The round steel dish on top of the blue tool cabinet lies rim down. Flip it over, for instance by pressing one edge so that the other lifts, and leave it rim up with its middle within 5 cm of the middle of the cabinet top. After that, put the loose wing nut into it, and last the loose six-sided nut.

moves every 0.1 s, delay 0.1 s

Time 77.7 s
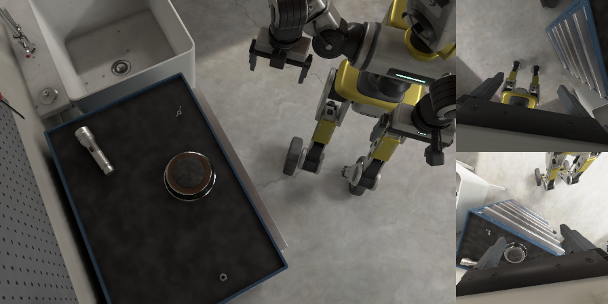C569 R527706380500600500595500470110e519670449 L593702332500600500405500530110e664660335

hold
R497503498499500501500
R492507495496501502500
R483514489492502504500
R474522483488503507500
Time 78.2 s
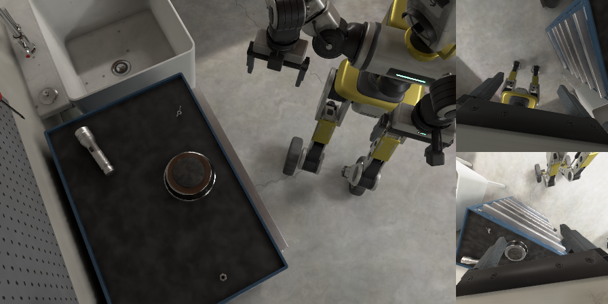C569 R526707379499600498595500469110e518671450 L593702331500600500405500530110e664660335

R467528479485504508500e486525509
R463531476482505509500e487529511
R462532475481505510500e488531512
R462532475481504510500e493527512
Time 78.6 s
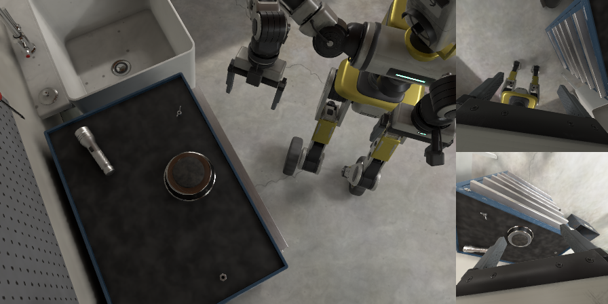C569 R512719370487596476593503463110e512682453 L593702331500600500405500530110e664660335

R461532474481504510500e497520511
R461531475480504509500e500515510
R461530476480504509500e501508507
R461530476480504509500e497509501
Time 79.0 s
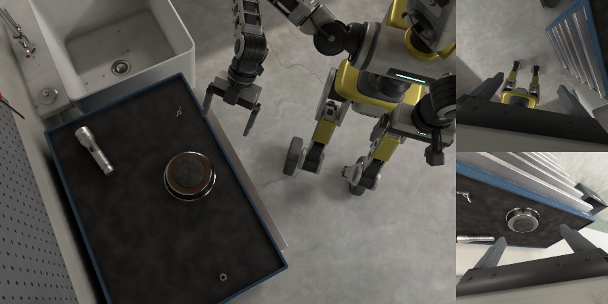C569 R493735357471581449589504455110e510691457 L593702331500600500405500530110e664660335

R464529477481504508500
R467527478484503506500
R474523481488502505500
R482518484493501503500
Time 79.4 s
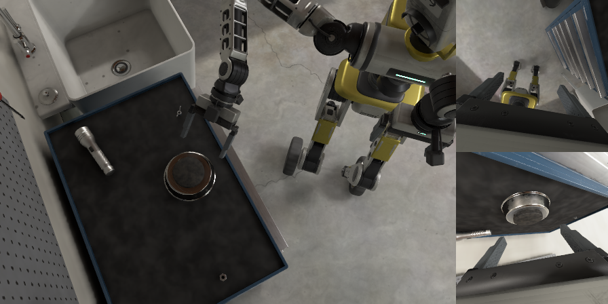C569 R480746348462564433587501451110e507697455 L593702332500600500405500530110e664660335

R489512489496501502500
R493508493
R496504496
hold
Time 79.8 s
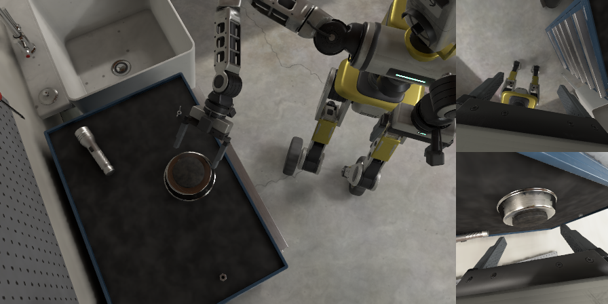C569 R474752343459557429587500450110e502703451 L593702331500600500405500530110e664660335

hold
hold
R498502498
R496505495
R494509490
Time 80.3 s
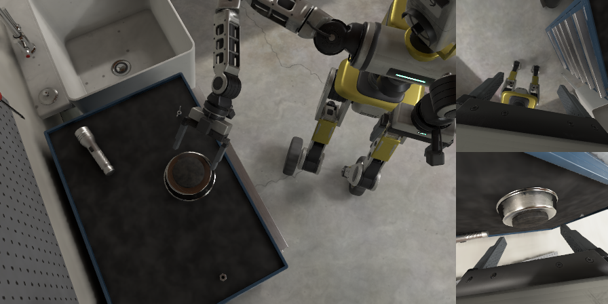C569 R474753342459557429586500450110e502703451 L593702332500600500405500530110e664660335

R492511486
R490512485
R490512485
R493509488
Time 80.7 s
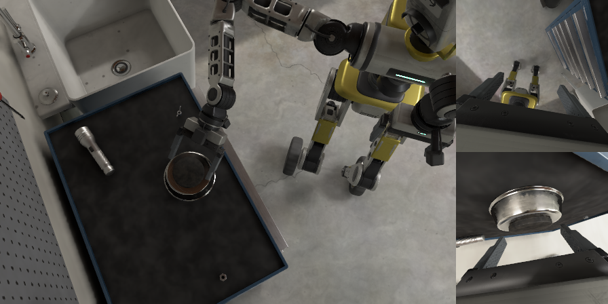C569 R470758336459557429586500450110e498708445 L593702331500600500405500530110e664660335

R495506493
R498503497
hold
hold
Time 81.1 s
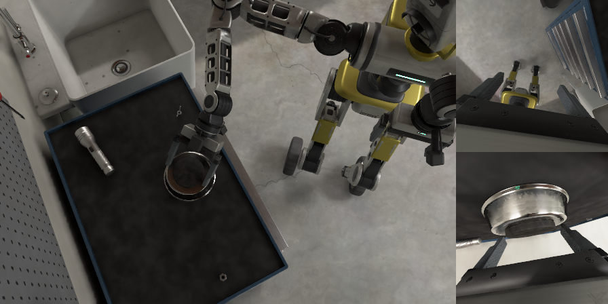C569 R468760333459557429586500450110e497711442 L593702332500600500405500530110e664660335

R500500501500500500460
R500500501500500500460
R500500500500500500460
R500500500500500500490
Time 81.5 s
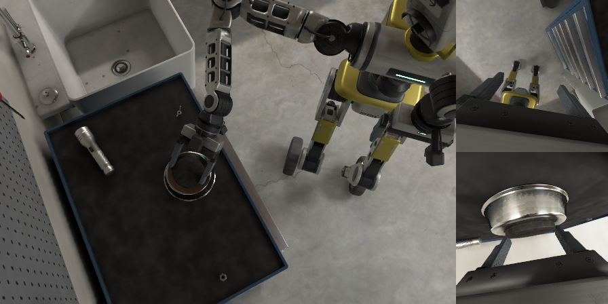C569 R468760333459557429586500450089e497711442 L593702331500600500405500530110e664660335

R500500500500500500490
R500500500500500500490
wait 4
R500494500500500499500
R499487499499501497500
R496475497495505492500
R493468495490509485500
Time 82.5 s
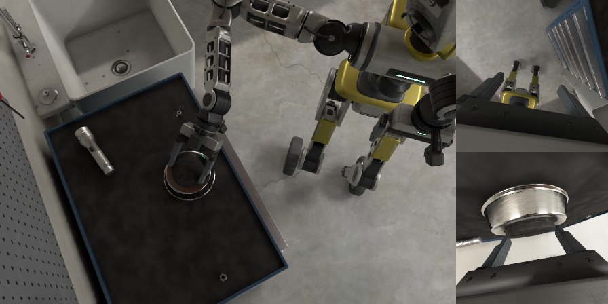C569 R468757333460558429586496448089e497711442 L593702331500600500405500530110e664660335

R490468493486514477500
R487473491483517469500
R486482489481518465500
R486490488482519464500
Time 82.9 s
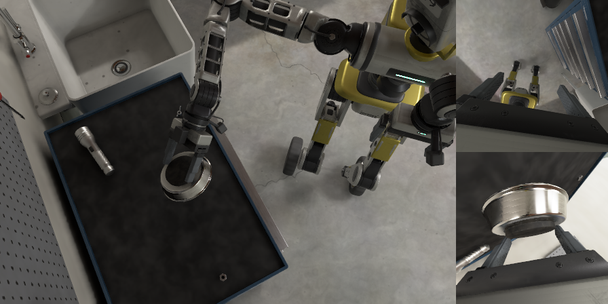C569 R463744329466557425562453437089e497711441 L593702331500600500405500530110e664660335

R486494488483518464500
R486496488483518463500
R487500488485518463500
R488503488486517462500
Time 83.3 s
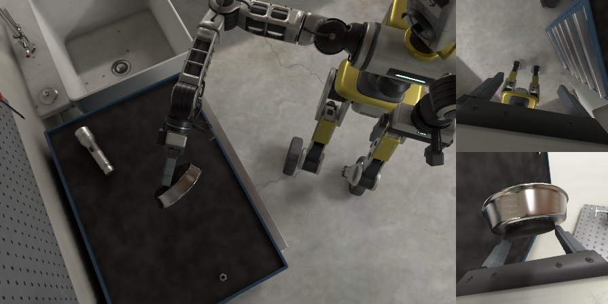C569 R457743323476554419505417444089e495715437 L593702331500600500405500530110e664660335

R489505488488517461500
R489507488489517461500
R490508487490516460500
R491510488491516460500
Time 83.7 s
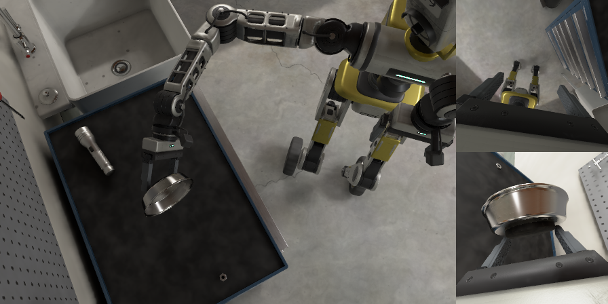C569 R452745319485551415450422462089e493720430 L593702331500600500405500530110e664660335

R492512489492517460500e498508483
R493514490493516461500
R494515491494515464500
R496519493496513468500
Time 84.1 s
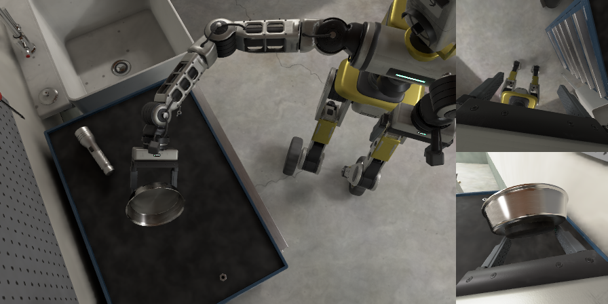C569 R448751313495547412405471490089e492725421 L593702331500600500405500530110e664660335

R498518498498508478500
R499516504499504489500
R500513509499502496500
R500511511
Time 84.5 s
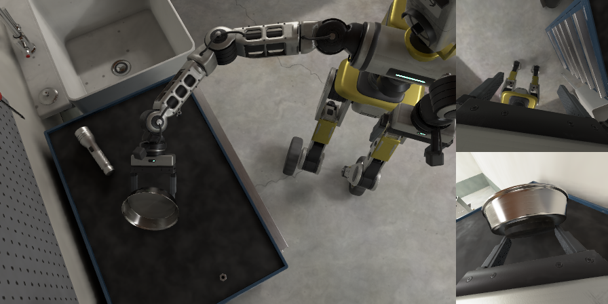C569 R447760313498546411400500502089e493729418 L593702331500600500405500530110e664660335

R501511511499500500500
R501512511499500500500
R500510508
R500507504500500500510
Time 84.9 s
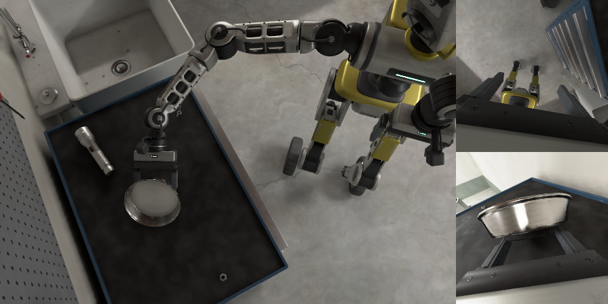C569 R447764318498544410400500502089e493729422 L593702331500600500405500530110e664660335

hold
hold
hold
R500500501
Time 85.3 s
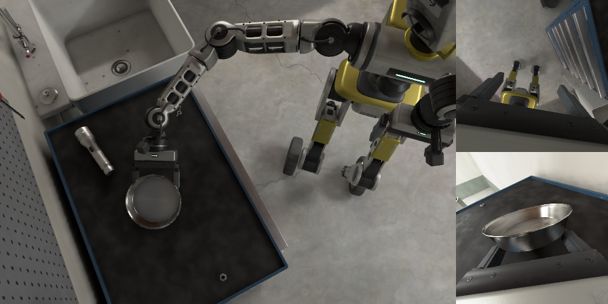C569 R447766318498544410400500502099e493729423 L593702331500600500405500530110e664660335

R501500503502500500500
R501502507505500500500
R501503511509500500500
R500503514512500500500
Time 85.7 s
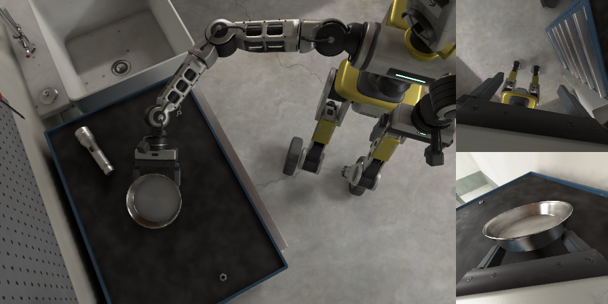C569 R448767320498549413400500502099e493728424 L593702331500600500405500530110e664660335

R500503515513500500500
R500502515512500499500
R500501515512500499500
R500500516511500500500
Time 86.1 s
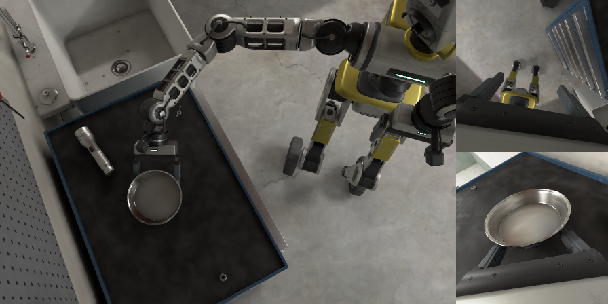C569 R447768327498564423400500502099e493725425 L593702331500600500405500530110e664660335

R501499518509500500500
R501498519506500500500
R501498516504500500500
R500499513
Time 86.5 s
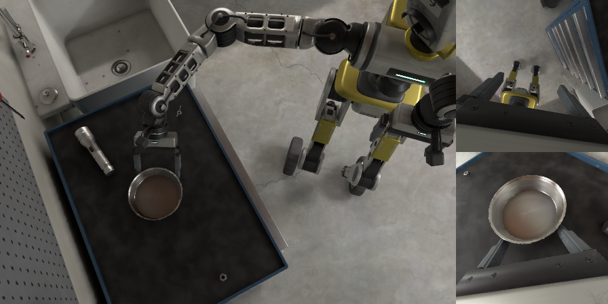C569 R448767334498573432400500502099e493722428 L593702332500600500405500530110e664660335

hold
R500500502
hold
R500500500501500500500
hold
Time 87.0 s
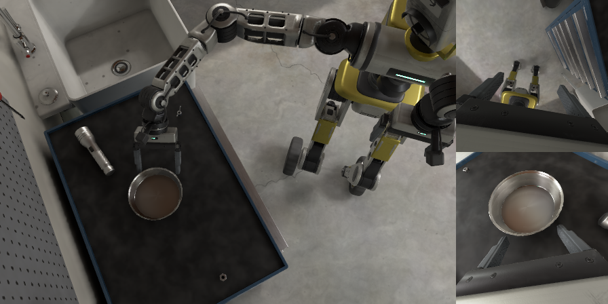C569 R448767337498574433400500502099e493720430 L593702331500600500405500530110e664660335

hold
R500493501
R500485503500500500492
R501475508
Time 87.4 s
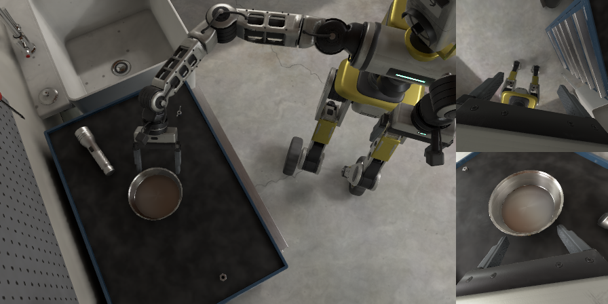C569 R448766337498575433400500502099e493720430 L593702331500600500405500530110e664660335

R503470514502501499482
R505474525504503499500
R509483536507505499484
R513493547510506498500
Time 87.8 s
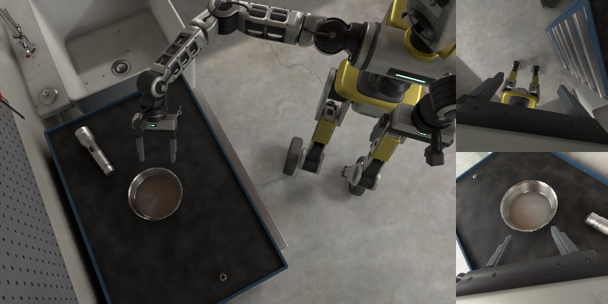C569 R449755344497576436400500505076e495716436 L593702331500600500405500530110e664660335

R516500554513507497485e517477535
R516503557513508498500e520477534
R516503557513508498495e523478533
R516504553512508497500e522478526
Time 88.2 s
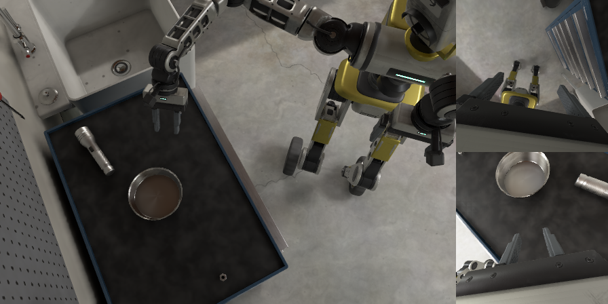C569 R455753366493586450401501516045e502705451 L593702331500600500405500530110e664660335

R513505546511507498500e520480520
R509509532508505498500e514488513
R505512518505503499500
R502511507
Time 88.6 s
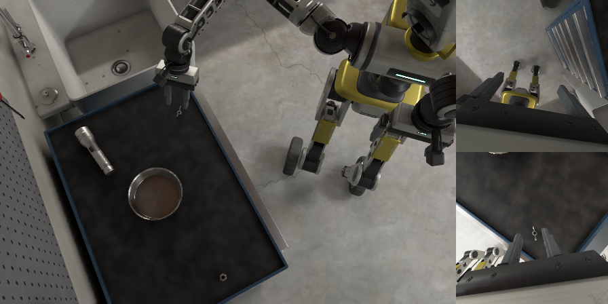C569 R460755385490593464403500525040e511697461 L593702332500600500405500530110e664660335

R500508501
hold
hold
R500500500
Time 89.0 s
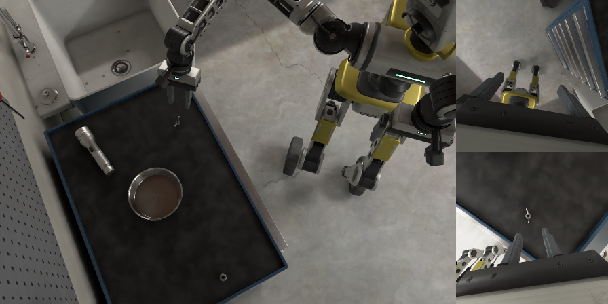C569 R461759388490594467404500527040e511697461 L593702332500600500405500530110e664660335

hold
R500500499
R499500494497500501500
R498500489494500501500
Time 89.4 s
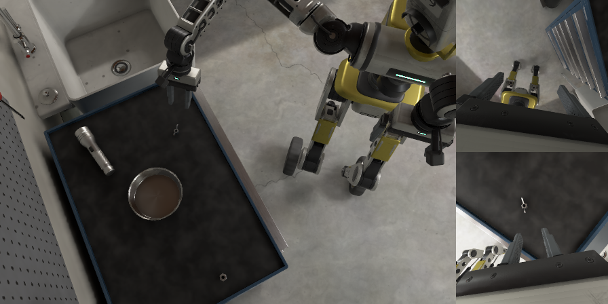C569 R461759387490594467404500527040e511697461 L593702332500600500405500530110e664660335

R498501483491500502500
R498501479489500503500
R499500481491500503500
R499500486
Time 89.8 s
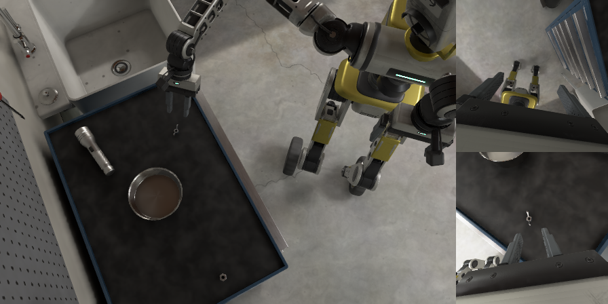C569 R460759379487588454404500527040e510699461 L593702331500600500405500530110e664660335

R499500491499500500500
R499500495499500500500
hold
hold
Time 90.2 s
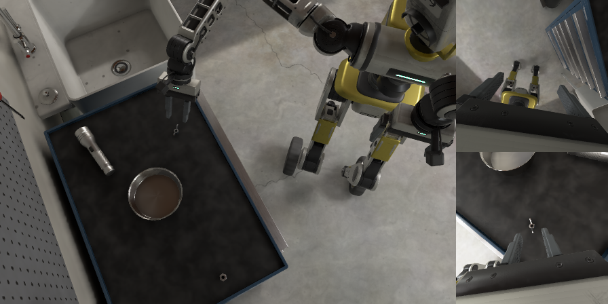C569 R460759376487587452404500527040e509700460 L593702331500600500405500530110e664660335

hold
R499503498
R498506496
R497510494
R497513492
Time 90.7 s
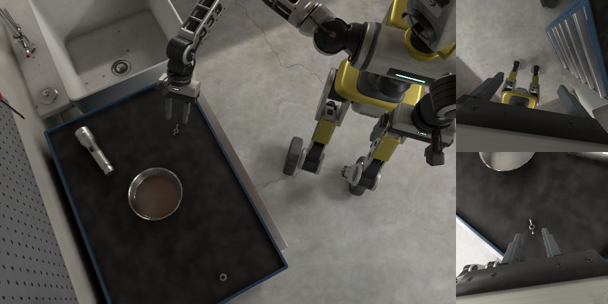C569 R459761375486587452404500527040e508700459 L593702332500600500405500530110e664660335

R496514490
R496514490
R497511493
R498507496
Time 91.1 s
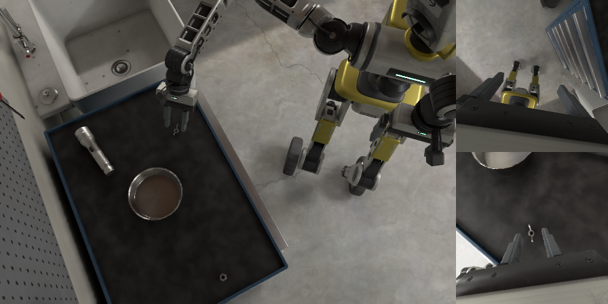C569 R458767371487587452404500527040e505702456 L593702331500600500405500530110e664660335

R499503498
R500501499
hold
R500500500500500500460
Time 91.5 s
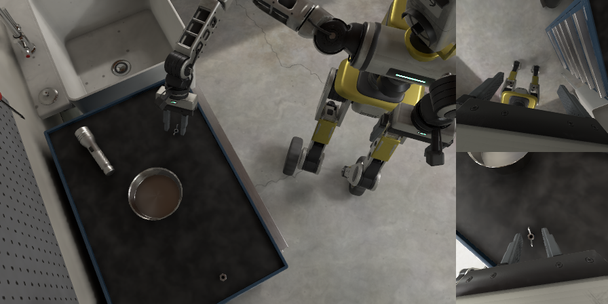C569 R457769370486587452404500527040e504703454 L593702331500600500405500530110e664660335

hold
hold
hold
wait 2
R500494497
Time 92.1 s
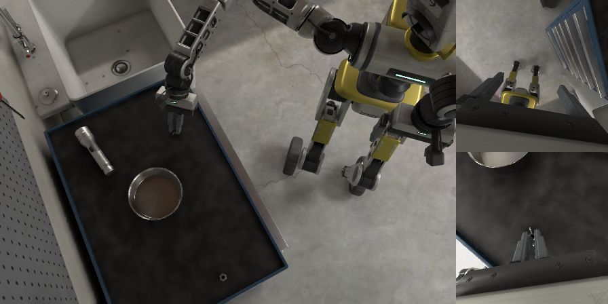C569 R457769370486587452404500527011e504703454 L593702331500600500405500530110e664660335

R499487494
R497479488
R496472482
R494473472
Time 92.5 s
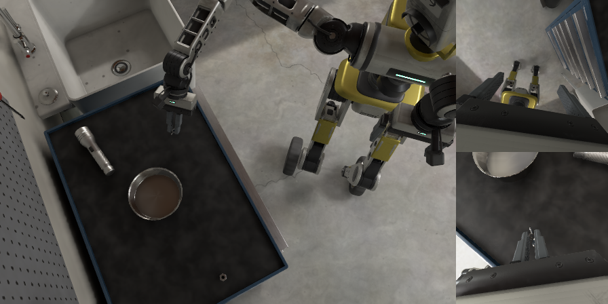C569 R457763367487587452404500527011e503704453 L593702332500600500405500530110e664660335

R492479463
R489488454
R487495447
R487499444e484535440
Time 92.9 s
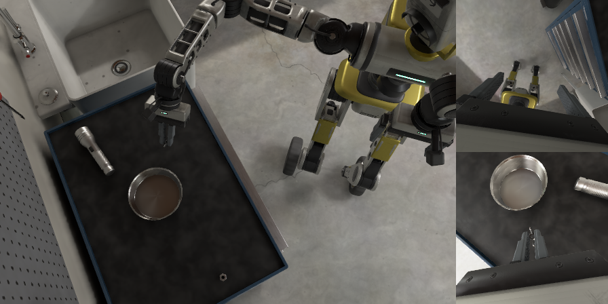C569 R453754351487587452404500527011e496712440 L593702332500600500405500530110e664660335

R488500444
R488500445
R489504450
R491509462
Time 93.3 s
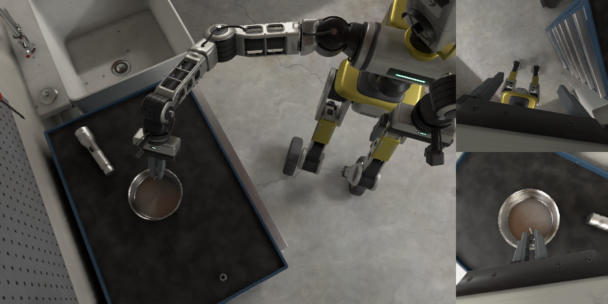C569 R449754330488587452404501527011e492725412 L593702332500600500405500530110e664660335

R494515475
R496518486
R497519493
R498515497
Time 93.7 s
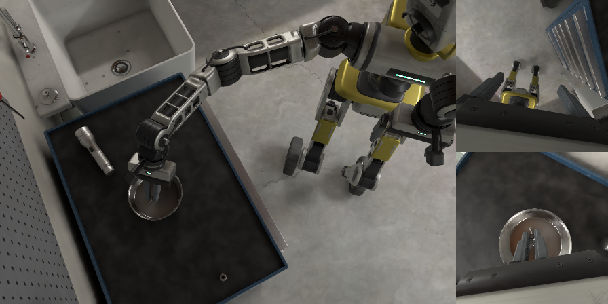C569 R446759315487587452404501527011e495727398 L593702331500600500405500530110e664660335

R499509499500500500514
R500504499
hold
hold
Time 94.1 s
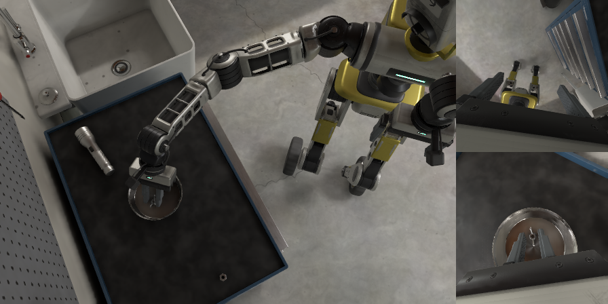C569 R445765314487587452404500527025e495728397 L593702332500600500405500530110e664660335

hold
hold
R500493500
R501485500500500500503
R504477496500499500500
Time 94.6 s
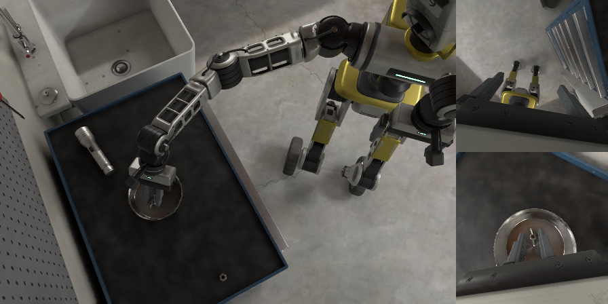C569 R445763314487587452404500527026e495728397 L593702331500600500405500530110e664660335

R510474491500498500503
R521480481500495500500
R531489471500493500503
R538496464500492500500
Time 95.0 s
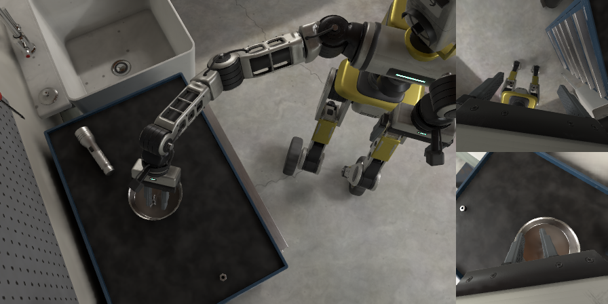C569 R452753308489587451402500522034e496725394 L593702332500600500405500530110e664660335

R542500462500491500503
R543501461500491500500
R543501461500491500503
R542501461500491500500
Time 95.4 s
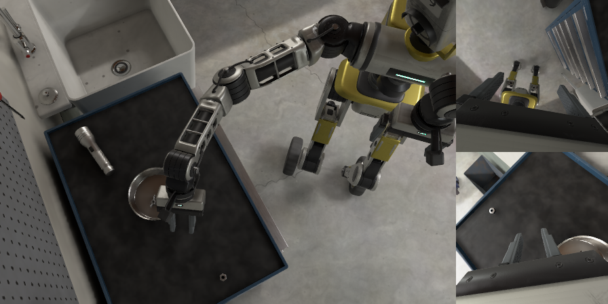C569 R471753291496587450400500509040e500725384 L593702332500600500405500530110e664660335

R542501461500491500500
R540502464500491500500
R535504468499492500500
R524509476500495500500
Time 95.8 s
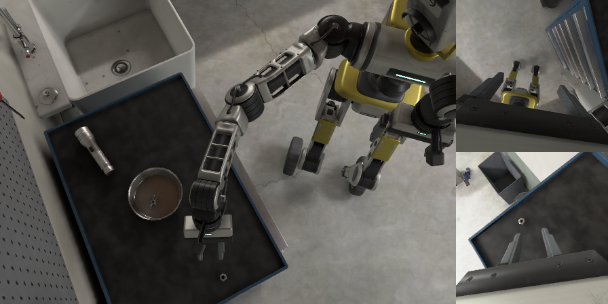C569 R487754276502587450400500496040e508724370 L593702331500600500405500530110e664660335

R514513484500497501500
R506511492
R502509497
R500505499
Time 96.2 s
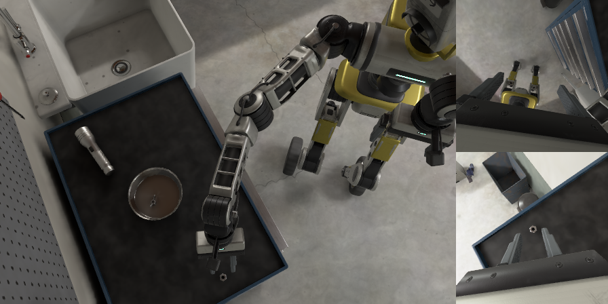C569 R494759269504587450400500491040e514724364 L593702331500600500405500530110e664660335

hold
hold
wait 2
R500502499
R499505498
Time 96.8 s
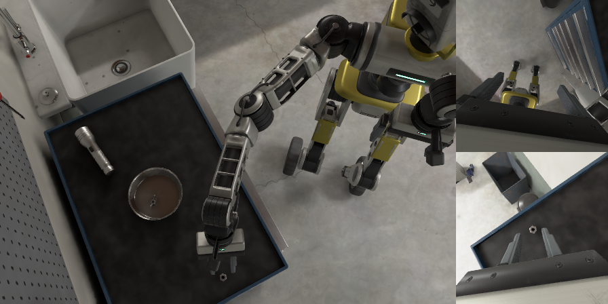C569 R494760269504587450400500491040e514724363 L593702332500600500405500530110e664660335

R499510495
R499514494
R500515493
R499514494
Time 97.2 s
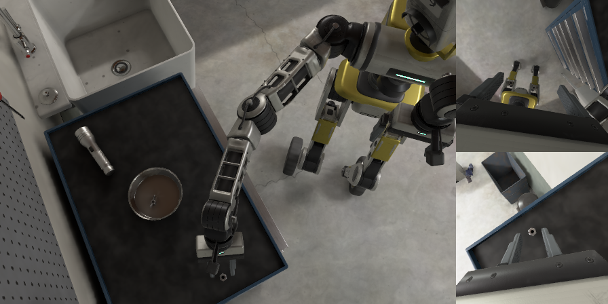C569 R494764267504587450400500491040e517725361 L593702331500600500405500530110e664660335

R499510495
R499506497
R500503498
hold
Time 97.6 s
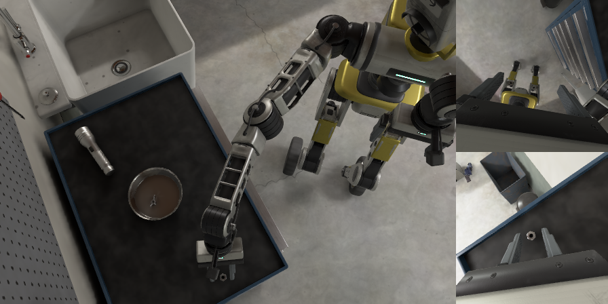C569 R494768265504587450400500491040e520725358 L593702331500600500405500530110e664660335

hold
R500500500500500500460
hold
hold
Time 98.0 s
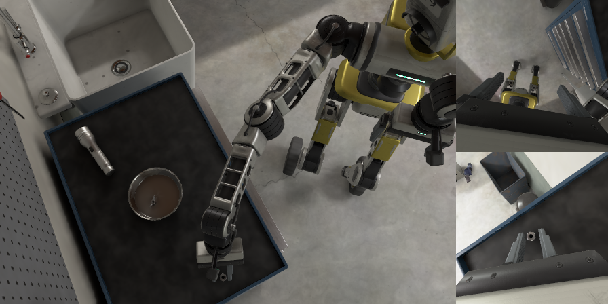C569 R494769264504587450400500491028e521725358 L593702331500600500405500530110e664660335

hold
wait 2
R499495502
R497488505
R493479509
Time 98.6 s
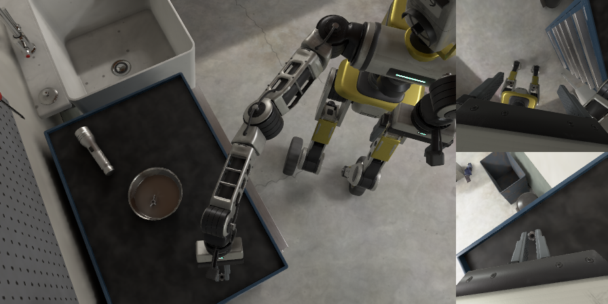C569 R493767265504587450400500491015e520725358 L593702331500600500405500530110e664660335

R490472514
R484472521500502499500
R479478528500503499500
R474488536500505500500
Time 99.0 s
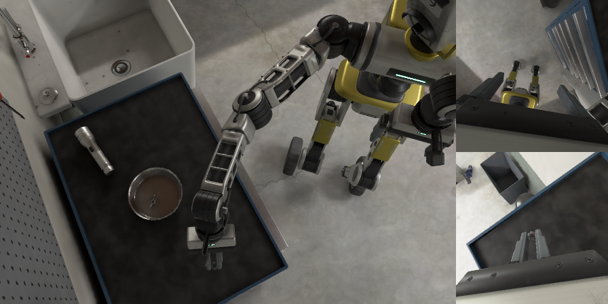C569 R488756273503587450400500493015e513722364 L593702331500600500405500530110e664660335

R470495541500507500500
R468498544500508499500
R467500545500508499500
R467501545500508500500
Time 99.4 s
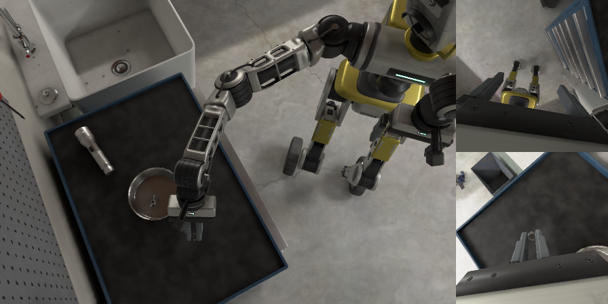C569 R474754291498586450400500504015e501725381 L593702331500600500405500530110e664660335

R467501545501508500500
R467500544501508500500
R467500544500507500500
R469503541500507500500
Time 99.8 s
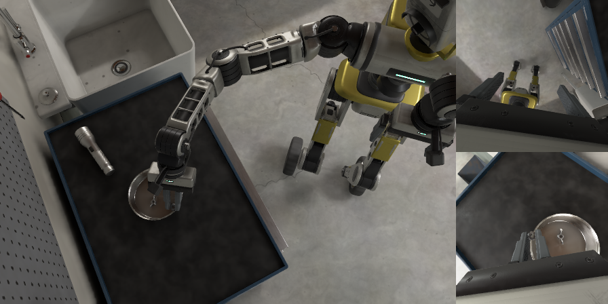C569 R461754308492587451401500515015e495726398 L593702331500600500405500530110e664660335

R473505537500507500500
R480510527500505500500
R487515518
R493519510501501500500
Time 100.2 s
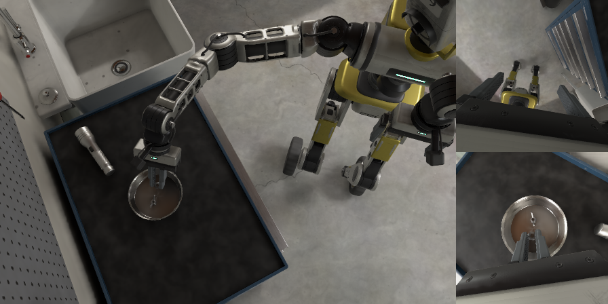C569 R449756324488586451403500524015e493725410 L593702332500600500405500530110e664660335

R496519505
R499515502
R499509501500500500514
R500504501
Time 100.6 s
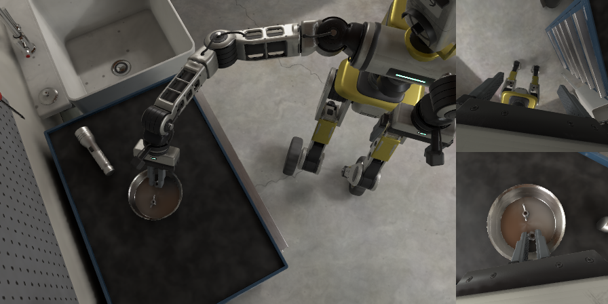C569 R447764327487587452403500525017e493726413 L593702331500600500405500530110e664660335

R500502500
hold
hold
hold
R500493500
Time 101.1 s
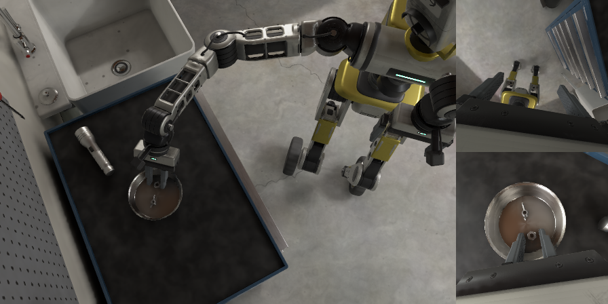C569 R447765327487587452403500525029e493727413 L593702331500600500405500530110e664660335

R501486500500500500515
R504478503
R509472507500500500519
R518468513
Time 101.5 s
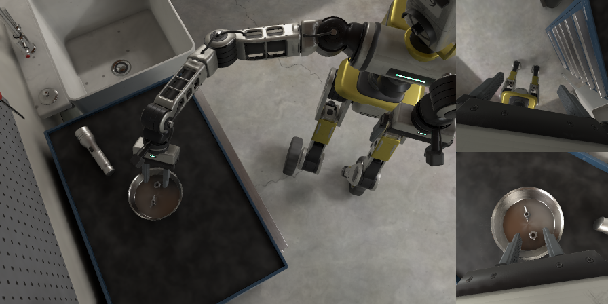C569 R448759327487587452403500525044e492725414 L593702331500600500405500530110e664660335

R526469518500500499504
R530473522
R530478522
R524485517500500500500
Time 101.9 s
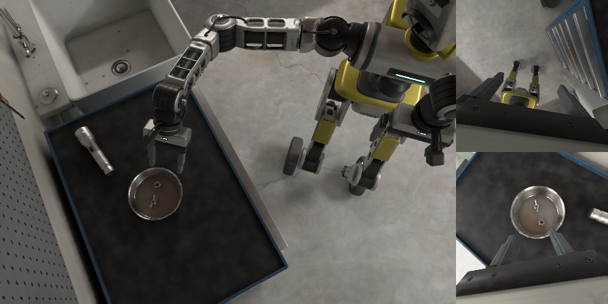C569 R456747333487587452403500525066e492720424 L593702331500600500405500530110e664660335

R516491511
R507496505
R502499501
hold
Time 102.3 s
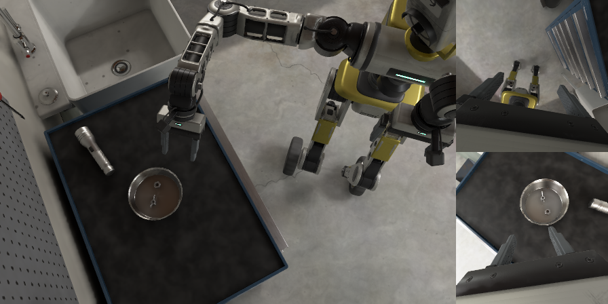C569 R465741340487587452403499525066e493717432 L593702332500600500405500530110e664660335

hold
hold
hold
hold
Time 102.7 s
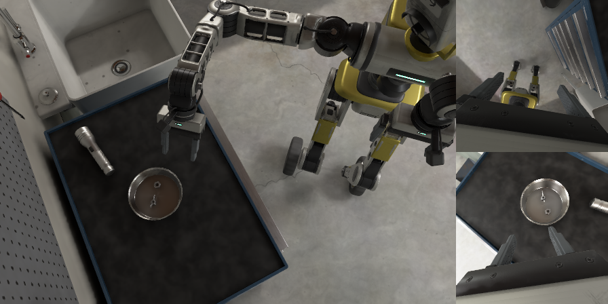C569 R465741340487587452403500525066e493717431 L593702332500600500405500530110e664660335

hold
hold
hold
hold
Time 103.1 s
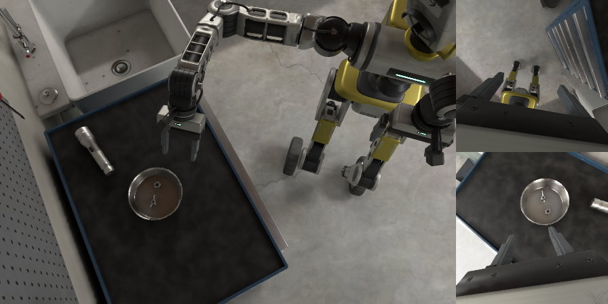C569 R465741340487587452403500525066e493717431 L593702332500600500405500530110e664660335

done
